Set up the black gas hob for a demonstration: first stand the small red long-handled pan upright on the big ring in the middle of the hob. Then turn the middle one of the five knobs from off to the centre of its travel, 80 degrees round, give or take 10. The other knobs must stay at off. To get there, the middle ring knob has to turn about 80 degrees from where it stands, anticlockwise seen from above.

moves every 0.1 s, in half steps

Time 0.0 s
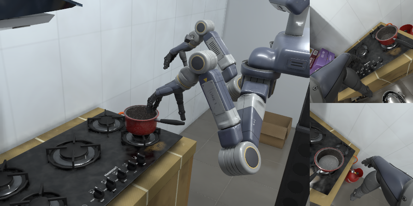C523 R533598583500600500415500552096t515488623i521606624m504606625r487607622l472604602e594600532 L520606478500600500585500448096t515512623i521394624m504394625r487393622l472396602e571615426

R504498501 L504498501
R504494501 L502494502
R502482502e500484500 L502482502e500484500
R502468500e502468500 L504468501e502470502
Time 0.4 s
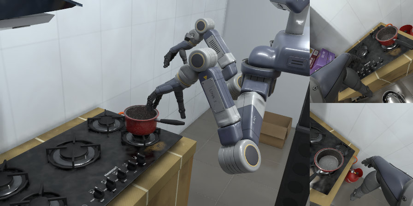C523 R532595583500600500415500552096t515488623i521606624m504606625r487607622l472604602e594598532 L520603478500600500585500448096t515512623i521394624m504394625r487393622l472396602e571613426

R504456499e500458500 L504456499e500460500
R504450501e496454501 L504448499e495450497
R502450502e496454501 L502448502e495450497
R502456502e500458500 L502456502e498458500
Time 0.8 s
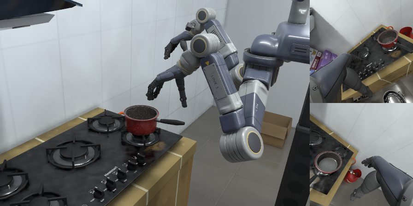C523 R533585583500600500415500552096t515488623i521606624m504606625r487607622l472604602e594588532 L520592478500600500585500448096t515512623i521394624m504394625r487393622l472396602e570602425

R504458501e500460500 L502458502e500462500
R504462501e500462500 L504460501e502462502
R504460501e500460500 L504458501e502462502
R504458501e500458500 L504458501e500460502
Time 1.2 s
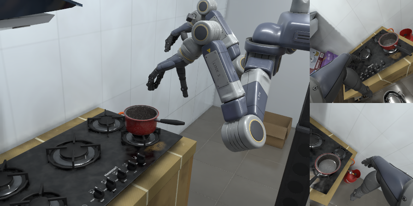C523 R533576583500600500415500552096t515488623i521606624m504606625r487607622l472604602e594579532 L520583478500600500585500448096t515512623i521394624m504394625r487393622l472396602e570593425

R504460499e502460500 L502460500e502462502
R502470500e504468499 L502470500e507472505
R502484502e504482499 L502484502e505486505
hold
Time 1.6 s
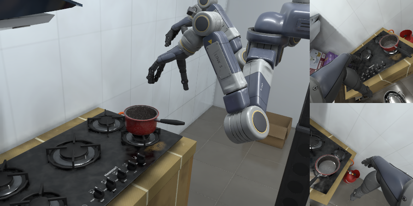C523 R533571583500600500415500552096t515488623i521606624m504606625r487607622l472604602e594572532 L520578478500600500585500448096t515512623i521394624m504394625r487393622l472396602e571587426

L504498501
hold
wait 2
L504498501
L504502499
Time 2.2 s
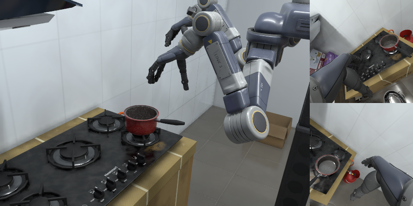C523 R533571583500600500415500552096t515488623i521606624m504606625r487607622l472604602e594572532 L520578478500600500585500448096t515512623i521394624m504394625r487393622l472396602e571587426

L505508497500500498500
L509514496499500494500
L511520494498500492500e516504497
L512526491500500492500e523506495
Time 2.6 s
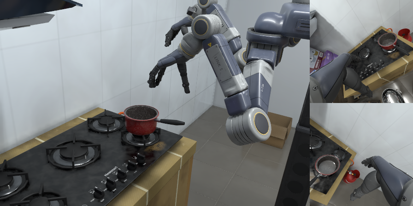C523 R532571583500600500415500552096t515488623i521606624m504606625r487607622l472604602e594572532 L521582477504600499585496448096t515512623i521394624m504394625r487393622l472396602e573589426

L516530490500502490500e526510497
L518536490499502488500e529512500
L522542489501500485500e535514501
L527546490501502484500e537516502
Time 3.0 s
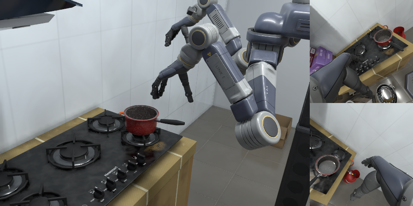C523 R533571583500600500415500552096t515488623i521606624m504606625r487607622l472604602e594572532 L525590474514599500584488447096t515512623i521394624m504394625r487393622l472396602e580591426

L529550492503504483500e540518504
L533554493504504483500e544520507
L538556496506504482500e547520510
L543556501508504480500e550520512
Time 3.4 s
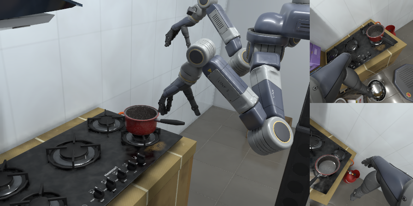C523 R533571583500600500415500552096t515488623i521606624m504606625r487607622l472604602e594572532 L532602472527596502580479444096t515512623i521394624m504394625r487393622l472396602e591596427

L546558504510506479500e550520516
L547560510510506481500e551522520
L551558518515508483500e552524524
L555556527517508482500e551524530
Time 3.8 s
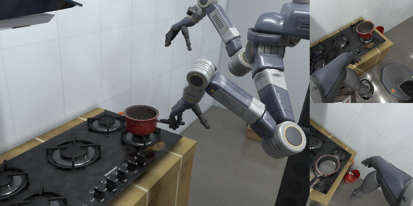C523 R533571583500600500415500552096t515488623i521606624m504606625r487607622l472604602e594572532 L543616475542590509573472438096t515512623i521394624m504394625r487393622l472396602e602601432

L554552533519508484500e548524535
L552548542521510485500e545524539
L552542550526512488500e542526544
L547536559529512492500
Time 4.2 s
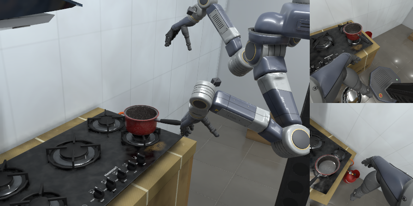C523 R533571583500600500415500552096t515488623i521606624m504606625r487607622l472604602e594572532 L555627485553582520565476428096t515512623i521394624m504394625r487393622l472396602e613607441

L543530567529512494500
L538522572530512498500e530524555
L531514577533512501500e526526562
L524506583534512505500e518526564
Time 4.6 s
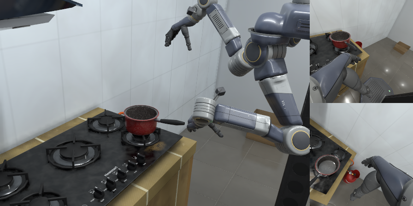C523 R533571583500600500415500552096t515488623i521606624m504606625r487607622l472604602e594572532 L563632501558574534557493418096t515512623i521394624m504394625r487393622l472396602e620612453

L516498585533512509500e509524563
L508488584534512513500e501524563
L501480584534512517500e495522560
L495474581533512522500e486520560
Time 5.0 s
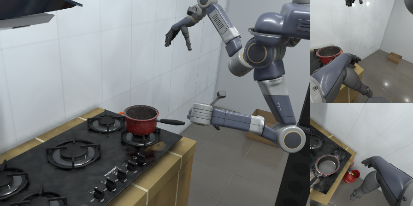C523 R533571583500600500415500552096t515488623i521606624m504606625r487607622l472604602e594572532 L564630520555569547548520415096t515512623i521394624m504394625r487393622l472396602e621618467

L486468577530512526500e480520558
L481464574529512529500e470518551
L477462566527512529500e465516546
L474458559525512531500e460514541
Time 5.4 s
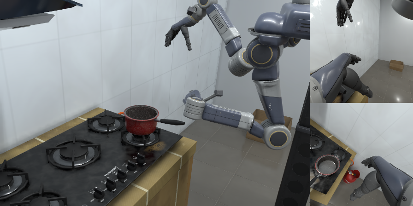C523 R533571583500600500415500552096t515488623i521606624m504606625r487607622l472604602e594572532 L560623535547568556535544417096t515512623i521394624m504394625r487393622l472396602e615622479

L472458553522512536500e456512534
L471460545518510537500e454510524
L470462539514510538500e450508517
L470464533512510538500
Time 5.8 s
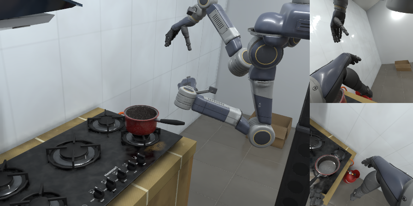C523 R533571583500600500415500552096t515488623i521606624m504606625r487607622l472604602e594572532 L553615546533570563513563424096t515512623i521394624m504394625r487393622l472396602e604624485

L472468524508510537500
L474474520506510536500e446502497
L474482514502512536500e448500485
L473488506500510537500e446496479
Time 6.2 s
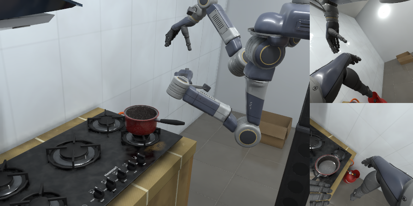C523 R533571583500600500415500552096t515488623i521606624m504606625r487607622l472604602e594572532 L544608552516574565485567427096t515512623i521394624m504394625r487393622l472396602e593624484

L478494503497510533500e454496475
L481500498494510530500e457494470
L482506492492510528500e460490466
L485514489491510526500e466490464
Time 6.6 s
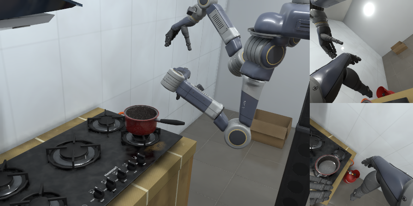C523 R532571583500600500415500552096t515488623i521606624m504606625r487607622l472604602e594572532 L539608552504579562466559427096t515512623i521394624m504394625r487393622l472396602e583623478

L486518484489510525500e471488461
L488520480488510521500e473486459
L491524477488510519500e477486458
L493528477487508517500e483486459
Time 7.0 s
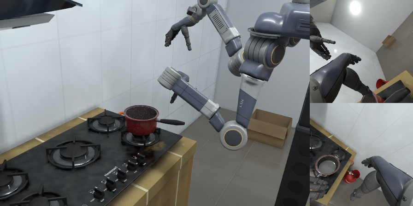C523 R533571583500600500415500552096t515488623i521606624m504606625r487607622l472604602e594572532 L534614547493584554449544426096t515512623i521394624m504394625r487393622l472396602e578620469

L495530475486508513500e487484458
L496530472486508511500e489484459
L500530469488506511500e492484463
L502530471488506509500e496486464
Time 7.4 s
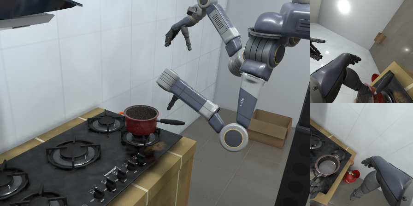C523 R533571583500600500415500552096t515488623i521606624m504606625r487607622l472604602e594572532 L533621540488588546441531425096t515512623i521394624m504394625r487393622l472396602e576617460

L502528471487506507500e495486466
L502528473489506504500e496486470
L505526474490506502500e500486471
L505522476492504502500e501488475
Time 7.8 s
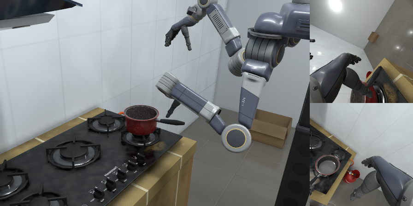C523 R533571583500600500415500552096t515488623i521606624m504606625r487607622l472604602e594572532 L533627534487591540437523426096t515512623i521394624m504394625r487393622l472396602e576614453

L506518480492502502500e502490479
L506514482494502501500e501490484
L505512487495502503500e501492487
L504508491496502501500e500494490
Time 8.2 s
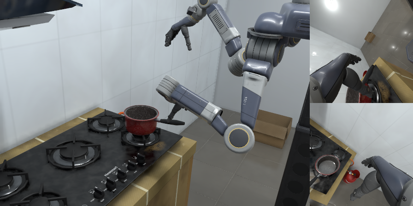C523 R533571583500600500415500552096t515488623i521606624m504606625r487607622l472604602e594572532 L533631530486592536436519426096t515512623i521394624m504394625r487393622l472396602e577612450

L505504493498502500500e497496495
hold
hold
hold
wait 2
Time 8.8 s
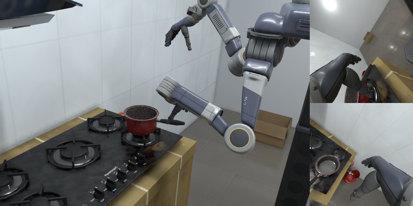C523 R533571583500600500415500552096t515488623i521606624m504606625r487607622l472604602e594572532 L534632528486593534435518426096t515512623i521394624m504394625r487393622l472396602e577612449

L506498501
hold
L504498501
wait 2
L510516516500492500500t500496501i500504501m500504500r500504500l500503502
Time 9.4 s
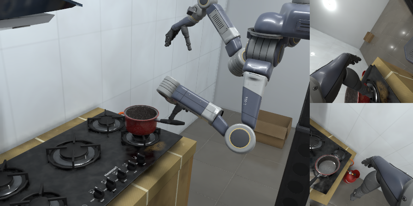C523 R533571583500600500415500552096t515488623i521606624m504606625r487607622l472604602e594572532 L534632528486593534435518426096t515512623i521394624m504394625r487393622l472396602e577612449

L515534532500486500500t500489501i500512501m500512500r500512500l500509505
R504500501 L515538534500488500500i500512501m500512500r500512500
L510534527t500487500i500512500m500512500r500512500l501509504
L504532520500498500500t500488500i500511500m500512500r500512500l501510503
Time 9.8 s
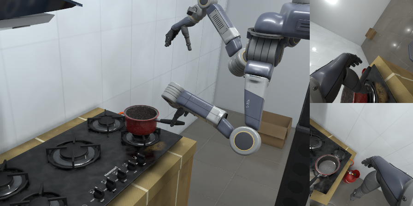C523 R533571583500600500415500552096t515488623i521606624m504606625r487607622l472604602e594572532 L536640535484593533441518421078t515500624i521408626m504406625r488406622l472405607e583616454

L499532515t500496500i500502500m500501500r500506500l500506502
L499532513t500485500i500508500m500505500r500506500l500506501
L499530515t500498500i500499500m500501500r500503500
L499530516t500487500i500507500m500505500
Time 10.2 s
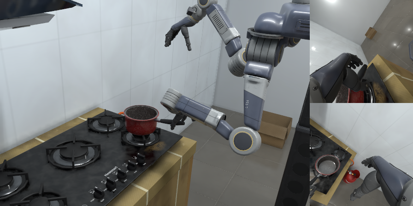C523 R532571583500600500415500552096t515488623i521606624m504606625r487607622l472604602e594572532 L535647538484593533441518421058t515487625i521416626m504413625r488415622l473414609e584617456

L499530516t500502500i500501500
L499530515t500494500i500504500
L501528512t500505500i500499500m500502500
L501526512
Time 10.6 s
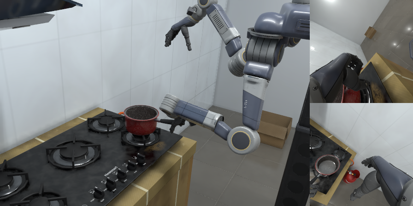C523 R533571583500600500415500552096t515488623i521606624m504606625r487607622l472604602e594572532 L534654541484593533441518421053t515485625i521418626m504416625r488416622l473414609e584618459

L500522510
L500520510
L500520510
L501512506
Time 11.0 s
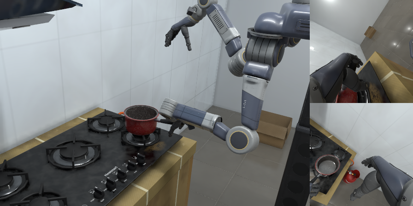C523 R533571583500600500415500552096t515488623i521606624m504606625r487607622l472604602e594572532 L534660543484593533441518421058t515489625i521417626m504417625r488416622l473414609e583619460

hold
hold
hold
Lt501491500i500510500m500509500r499510500l498509501
Li502506501m499506502r497508502l498512502
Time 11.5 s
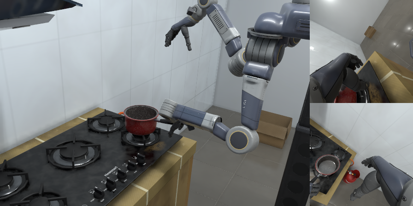C523 R533571583500600500415500552096t515488623i521606624m504606625r487607622l472604602e594572532 L534660544484593533441518421050t516486625i521421626m504421626r487420622l471419610e583619461

Li502513499m500512497r498513498l499512501
Li502513498m500512497r500512497l500512500
Li501513498m501512496r501512497l500512500
Li500512497m501512496r501512496l501512499
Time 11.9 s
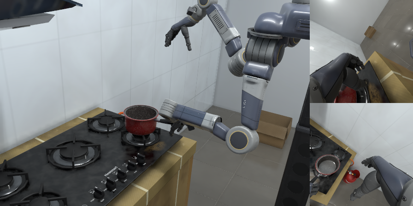C523 R533571583500600500415500552096t515488623i521606624m504606625r487607622l472604602e594572532 L534660544484593533441518421030t516480625i523436624m504435623r486435619l471434611e583619461

Li499512496m501511495r501511496l502511498
Li498512496m500511495r502511495l504510498
Li498511495m500511494r502511495l504510497
Li498511494m500510493r502510494l504509496
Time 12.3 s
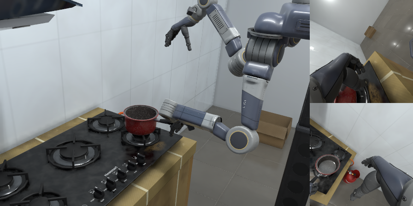C523 R533571583500600500415500552096t515488623i521606624m504606625r487607622l472604602e594572532 L534660544484593533441518421017t516480625i522449620m505447617r488447614l474446608e583619461

Li499511494m500510493r501510494l504509496
Li499510493m500509492r501509493l504508496
Li499510493m500509492r501509493l503507496
L502498502i499508493m499508492r501508492
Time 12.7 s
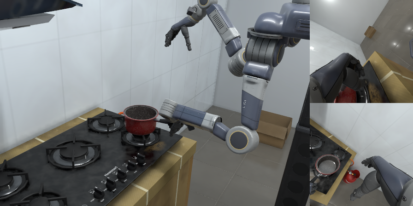C523 R533571583500600500415500552096t515488623i521606624m504606625r487607622l472604602e594572532 L534660544484593533441518421005t516480625i520462611m505459607r489459606l478456603e583619461

Li499506494m501508491r501508492l501502497
Li499503495m501507491r501507492l501501498
L502498500i499502496m501506491r501507491l501501498
Li500501496m500505491r501505492l502502497
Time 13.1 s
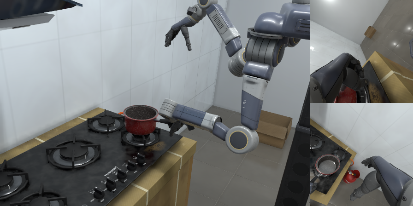C523 R533571583500600500415500552096t515488623i521606624m504606625r487607622l472604602e594572532 L534660544484593533441518421000t516480625i519468604m506469595r491469595l479459600e583619461

L502496500i500501496m500503492r501503494
Li500501496m500502494r500501495l502502497
L502490502i500501496m500500495r500501495e494496493
L504470501t500502500i500501496m500500496e490494490
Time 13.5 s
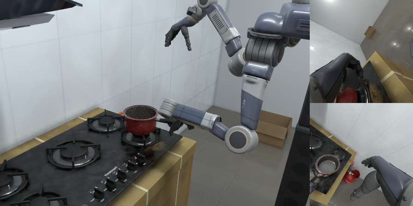C523 R532571583500600500415500552096t515488623i521606624m504606625r487607622l472604602e594572532 L534659544484593533441518421000t516481625i519470598m506471586r491471590l479461597e582619460

L504450499t497500499i500501496m500499496
L504444499t496499499i500501496m500499496
L504444501t497498499i500501496m500499496
L502462502t500499499i500500496m500499496
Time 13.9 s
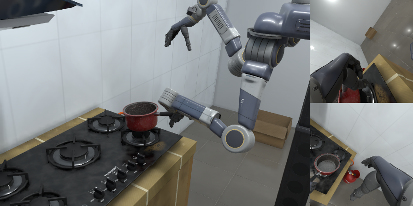C523 R532571583500600500415500552096t515488623i521606624m504606625r487607622l472604602e594572532 L534648543486594532442518421000t513480624i519471593m506470582r491470591l480460598e579617458

L502484502501500506500t502500500i500500496m500499496r500501496
hold
Li500500496m500499496
Li500500496
Lt500499500i500500496
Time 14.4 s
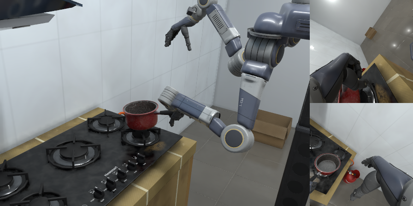C523 R532571583500600500415500552096t515488623i521606624m504606625r487607622l472604602e594572532 L534647543485594532442518421000t514481624i519471588m506469581r491470591l480460598e578617458

Lt499499500i500500496
L500496502i500499496
Lt499500500
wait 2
L481500490504494509500
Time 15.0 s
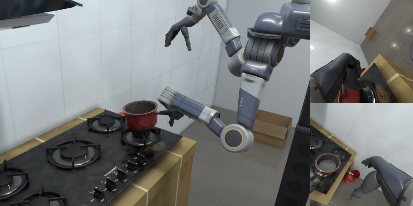C523 R532571583500600500415500552096t515488623i521606624m504606625r487607622l472604602e594572532 L534648544485594532442518421000t513480624i519470583m506469581r491470591l480460598e578617458

L457506481505486515500
L437510475506480519500
L429510472507478521500
L420506472503478516500
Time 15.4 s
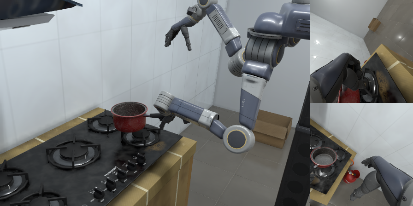C523 R532571583500600500415500552096t515488623i521606624m504606625r487607622l472604602e594572532 L520650538473591532451515414000t513481624i519470583m506469581r491470592l480459598e579617458

L419500474502478508500e465486489
L417496477501480506500e459482488
L417494477501480506500e460482494
L417492477501478506500e460482496
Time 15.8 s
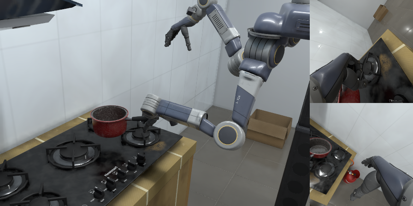C523 R532571583500600500415500552096t515488623i521606624m504606625r487607622l472604602e594572532 L503651533468591527463515408000t513481624i519470583m506469581r491470592l480459598e569613455

L419492476501478506500e461482498
L420494478502478508500e462480502
L420496478499480506500
L428500479499482506500
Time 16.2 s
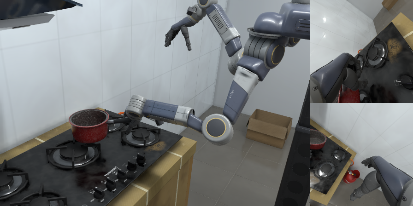C523 R532571583500600500415500552096t515488623i521606624m504606625r487607622l472604602e594572532 L484651528465591522479515403000t513481624i519470583m506469581r491470592l480460598e559607456

L439508482499484506500
L454518487499486504500
L465522489501490504500
L480520494501494504500
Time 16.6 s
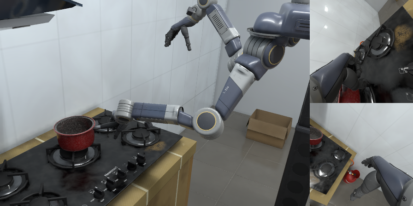C523 R532571583500600500415500552096t515488623i521606624m504606625r487607622l472604602e594572531 L471655524464592517491515402000t513481624i519470583m506469581r491470592l480460598e553605459

L493514497498498502500
L502512500
L506514499498500502500i500499496
L506508501
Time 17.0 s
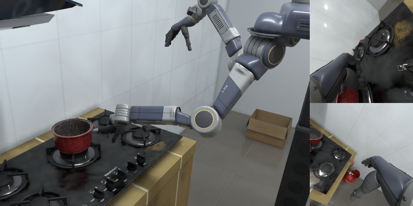C523 R533571583500600500415500552096t515488623i521606624m504606625r487607622l472604602e595572531 L469660524465592517492515401000t513481624i519469582m506469580r491470590l479461597e552604461

L502500502500500502500
L502498500i500499497
Lt500499500i500499497
L502500500m500500498r500500499
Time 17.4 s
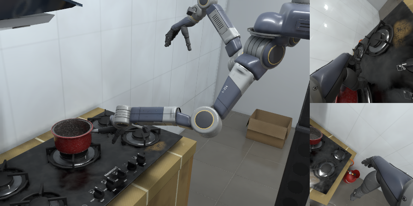C523 R532571583500600500415500552096t515488623i521606624m504606625r487607622l472604602e594572532 L469660524465592517492515401000t513481624i519468578m506469580r491471589l479461597e552605461

Lt500499500i500500501m500500499l501500500
Lt500501500i500500503m500499500r500499500l500499500
L504496501t500503500m500498501r500498501l499498501
Lt500504500i500498503m500497501r499497501
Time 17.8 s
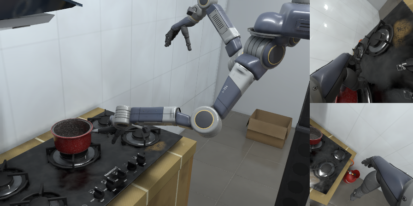C523 R532571583500600500415500552096t515488623i521606624m504606625r487607622l472604602e594572532 L468661524465592517492515401000t513481624i519468579m506468581r491469590l478460598e552605461

Lt500505501i501498503m500497502r499497501l500498500
Lt501510501i502487528m499479528r497478520l498479508
Lt501512500i502476536m499465538r497456528l498463510
Lt501512500i502468536m499459535r498455525l497467509
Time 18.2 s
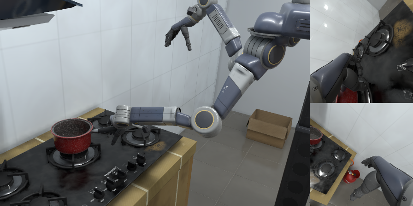C523 R533571583500600500415500552096t515488623i521606624m504606625r487607622l472604602e594572532 L469660524464592517492515401022t514491625i521457604m505451607r488449610l475441606e552605461

Lt502508499i500472518m499473516r499471511
L504496499t501501500i500478509m500486505r500489503l499493500
L513474493i500485504m500494502r500497501l499494500
L524448487t500496500i500490502m500495502r500498501
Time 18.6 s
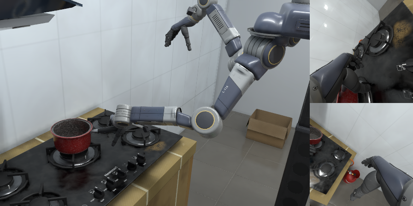C523 R532571583500600500415500552096t515488623i521606624m504606625r487607622l472604602e594572532 L469658523464592517492515401058t515496624i521425624m504422624r488420621l474420609e553605460

L530428479t500495500i500495501l499496500e520496461
L535416474t500494500i500497500e519492457
L536416470500500498500t500494500e518490461
L531424463499498494500i500499500
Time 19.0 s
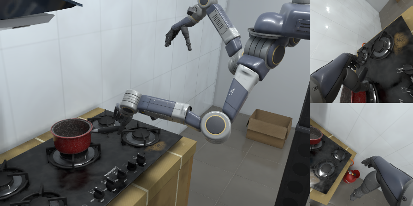C523 R533571583500600500415500552096t515488623i521606624m504606625r487607622l472604602e594572532 L476641517464592517492515401056t515490624i521419625m504419625r488419622l473416609e558604451

L518450451495496485500
L509480439488494474500
L502496432487492468500
L499504431487490466500
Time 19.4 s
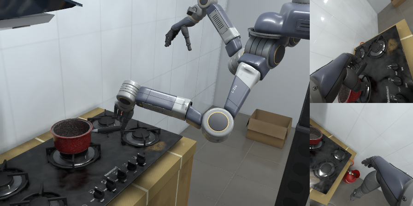C523 R532571583500600500415500552096t515488623i521606624m504606625r487607622l472604602e594572532 L479635504480598509499509400054t515488624i521419625m504419625r488419622l473416609e556598446

L501518436487490468500
L502534442488492472500
L504556450492496483500e488490501
L503576456497498495500e501506504
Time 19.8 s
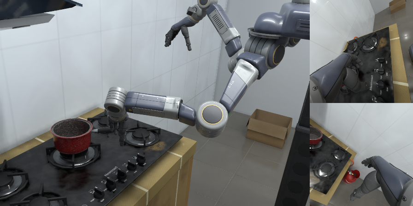C523 R532571583500600500415500552096t515488623i521606624m504606625r487607622l472604602e594572532 L479641492499600501505501400054t515488624i521419625m504419625r488419622l473416609e551594445

L505586464e505516513
L505584476e500516520
L503570485e496512519
L502550491e493506516
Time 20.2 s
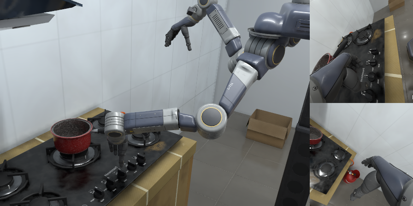C523 R533571583500600500415500552096t515488623i521606624m504606625r487607622l472604602e594572532 L480660484501600500506500400054t515488624i521419625m504419625r488419622l473416609e552597448

L503524495
L504504499
hold
hold
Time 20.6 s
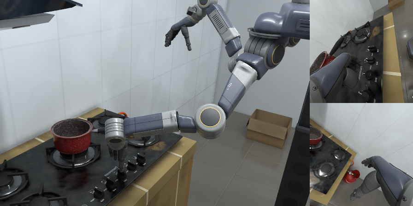C523 R533571583500600500415500552096t515488623i521606624m504606625r487607622l472604602e594572532 L480665484500600500506500400054t515488624i521419625m504419625r488419622l473416609e552598449

hold
hold
hold
L502496502
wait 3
L504518501t500497500i500501500r500502500l500502500
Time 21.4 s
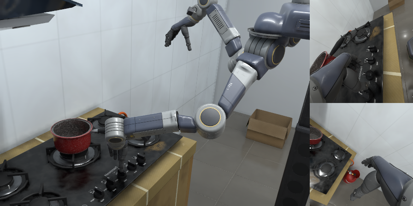C523 R533571583500600500415500552096t515488623i521606624m504606625r487607622l472604602e594572532 L480665484500600500506500400054t515488624i521419625m504419625r488419622l473416609e552598449

L504536501t500492500i500504500m500502500
L504536501t500497500i500501500m500501500
L504530501t500494500i500504500m500503500
L504528501t500502500i500499500m499500500
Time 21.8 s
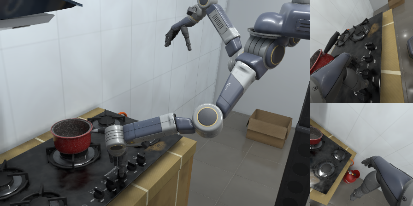C523 R532571583500600500415500552096t515488623i521606624m504606625r487607622l472604602e594572532 L480672484500600500506500400048t515483624i521421625m504420625r488420622l472418609e551599452

L504524501
L504512501i500499500m500499500
Lt500502500
hold
hold
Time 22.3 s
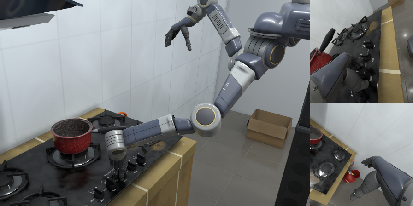C523 R533571583500600500415500552096t515488623i521606624m504606625r487607622l472604602e594572532 L480676484500600500506500400049t515485624i521421625m504421625r488420622l472418609e550599454

Lt500495500i500505500m500505500r500505500l500506500
hold
Li500505500r500505500l500506500
Lt500496500i500504500m500505500r500505500l500506500
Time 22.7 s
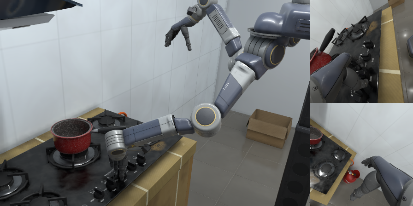C523 R533571583500600500415500552096t515488623i521606624m504606625r487607622l472604602e594572532 L480676484500600500506500400040t515481624i521426625m504425625r488426622l472425609e550599454

Lt500496500i500504500r500505500l500506500
Li500504500m500505500r500505500l500505500
Lt500496500i500504500m500505500r500505500l500505500
Lt500496500i500499500r500505500l500505500
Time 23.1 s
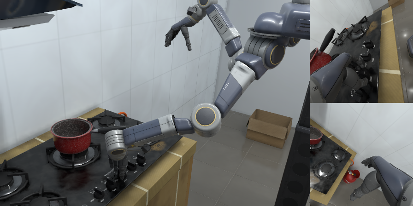C523 R533571583500600500415500552096t515488623i521606624m504606625r487607622l472604602e594572532 L480676484500600500506500400032t515477624i521429625m504430625r488431622l472431609e550599454

Lt500496500m500499500r500505500l500505500
Lt500495499i500503499m500501499r500503500l500501500
Lt501483495i499510498m500505498
Lt502473491i499516496m500510497
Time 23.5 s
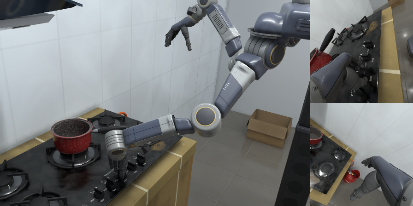C523 R533571583500600500415500552096t515488623i521606624m504606625r487607622l472604602e594572532 L480676484500600500506500400028t516474624i521430625m504430625r488436622l472434609e550599454

L502498502500496500500t502472490i499516496m500510497
L502498502500492500500t501480494i500513497r500501500l500501500
L500498502500484500500
L500498502500476502500t503477493i499513497m501510497
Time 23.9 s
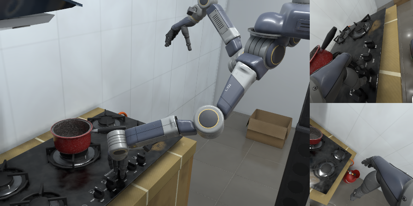C523 R533571583500600500415500552096t515488623i521606624m504606625r487607622l472604602e594572532 L480676484501600500515500401027t514473624i522432625m504431625r488436622l472434609e552600453

L500500502500470502500t504474491i499514497m501511497
L500500500500466500500t505472490i499515496
L500500500500462500500m500512496e536518486
L500500500500460500500t507472490
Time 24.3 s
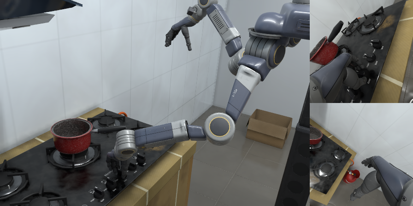C523 R533571583500600500415500552096t515488623i521606624m504606625r487607622l472604602e594572532 L480676484501600500539500408026t513473624i522432625m504430626r488437622l472435609e560605450

L500500502500460500500
L500500502500460502500
L500500502500460502500
L500500502498462500500
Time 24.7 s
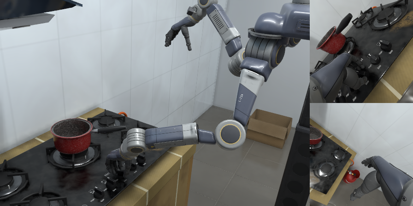C523 R533571583500600500415500552096t515488623i521606624m504606625r487607622l472604602e594572532 L480676484500600500565500424026t515473624i522432625m504431626r488437622l472435609e568609450

L500500502498462500500
L500500500500460500500
L500500500500460502500e525514511
L500500500500460502500
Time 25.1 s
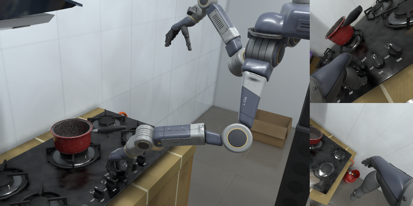C523 R533571583500600500415500552096t515488623i521606624m504606625r487607622l472604602e594572532 L480676484500600500584500445026t515473624i522432625m504431626r488437622l472435609e575613452

L500500500500460500500
L500500500500462500500
L500500500500462502500
L500500500500460502500
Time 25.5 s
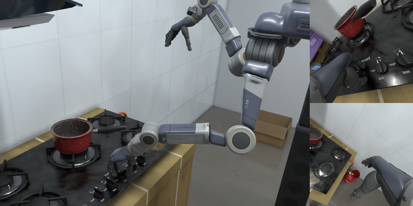C523 R533571583500600500415500552096t515488623i521606624m504606625r487607622l472604602e594572532 L480676484500600501596500472026t515473624i522432625m504431626r488437622l472435609e580617457

L500500500498462500500
L498500500498468500500
L500500500500478500500
hold
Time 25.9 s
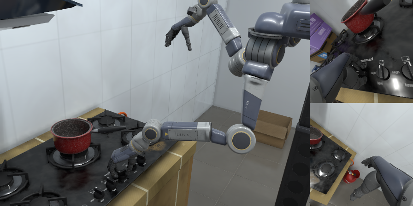C523 R533571583500600500415500552096t515488623i521606624m504606625r487607622l472604602e594572532 L480676484500600500600500491026t515473624i522433625m504431626r488437622l472435609e582619463

Lt506472490i498514496
hold
hold
hold
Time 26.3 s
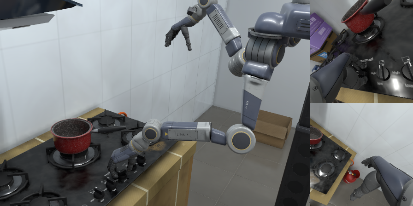C523 R533571583500600500415500552096t515488623i521606624m504606625r487607622l472604602e594572532 L480676484500600500600500492026t516473624i521433625m504431626r488437622l472435609e582619463

hold
Lt502485496i499507498m500506498
Lt499500500i501500500m500500501
Lt500501500i500498500m500498500r500498500l500498500
Lt500502500i500497500m500497500r500497500l500497500
Lt501503500i500496500m500496500r500495500l500495500
L502500500t500508500i500492500m500492500r500490500l500488500
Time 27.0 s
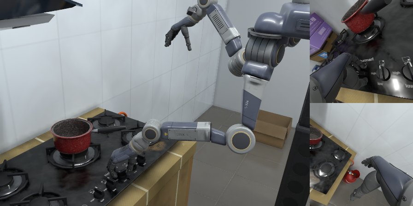C523 R532571583500600500415500552096t515488623i521606624m504606625r487607622l472604602e594572532 L480676484500600500600500492033t516477624i521429625m504429626r488434622l472432609e582619463

Lt500513500i500490500m500491500r500489500l501488500
Lt499510500i500493500m500493499r500489500
Lt500505500r500493500l500494500
Lt499500500r500496500
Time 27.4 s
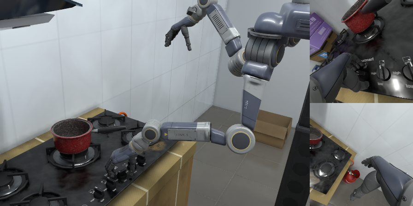C523 R532571583500600500415500552096t515488623i521606624m504606625r487607622l472604602e594572532 L480676484500600500600500492053t515488624i521420625m504420625r488422622l473420609e582619463

Lt500499500
Ll500499500
L502486500
L502466500
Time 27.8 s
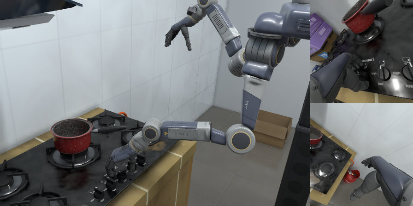C523 R533571583500600500415500552096t515488623i521606624m504606625r487607622l472604602e594572532 L480675484500600500600500492052t515487624i521420625m504420625r488420622l472417609e582619463

L504446499
L510438498e500496490
L517434492e506498489
L527430484e515502495
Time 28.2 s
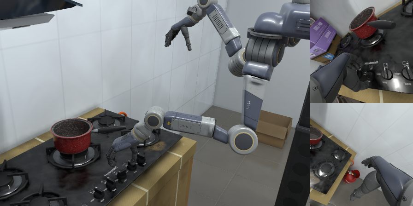C523 R533571583500600500415500552096t515488623i521606624m504606625r487607622l472604602e594572532 L482661483500600500600500492052t515487624i521420625m504420625r488420622l472417609e583619462

L537426480e520504500
L539426479e518502498
L533438483e512500497
L526454486e505498495
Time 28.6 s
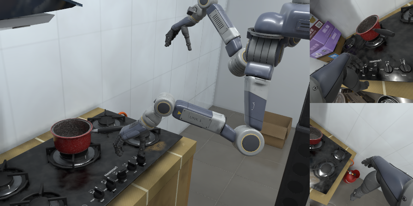C523 R533571583500600500415500552096t515488623i521606624m504606625r487607622l472604602e594572532 L489646478500600500600500492052t515487624i521420625m504420625r488420622l472417609e587620462

L517472492
L508488498
hold
hold
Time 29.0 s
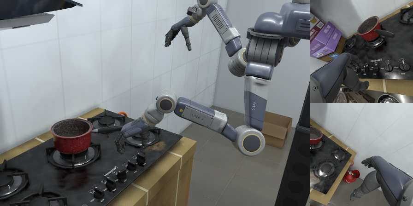C523 R532571583500600500415500552096t515488623i521606624m504606625r487607622l472604602e594572532 L490644478500600500600500492052t515487624i521420625m504420625r488420622l472417609e588620462

hold
hold
hold
hold
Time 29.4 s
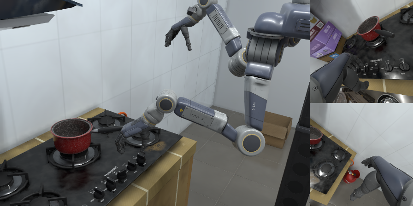C523 R533571583500600500415500552096t515488623i521606624m504606625r487607622l472604602e594572532 L490644478500600500600500492052t515487624i521420625m504420625r488420622l472417609e588620462

hold
hold
hold
hold
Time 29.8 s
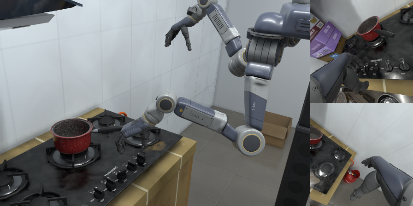C523 R533571583500600500415500552096t515488623i521606624m504606625r487607622l472604602e594572532 L490644478500600500600500492052t515487624i521420625m504420625r488420622l472417609e588620461

done
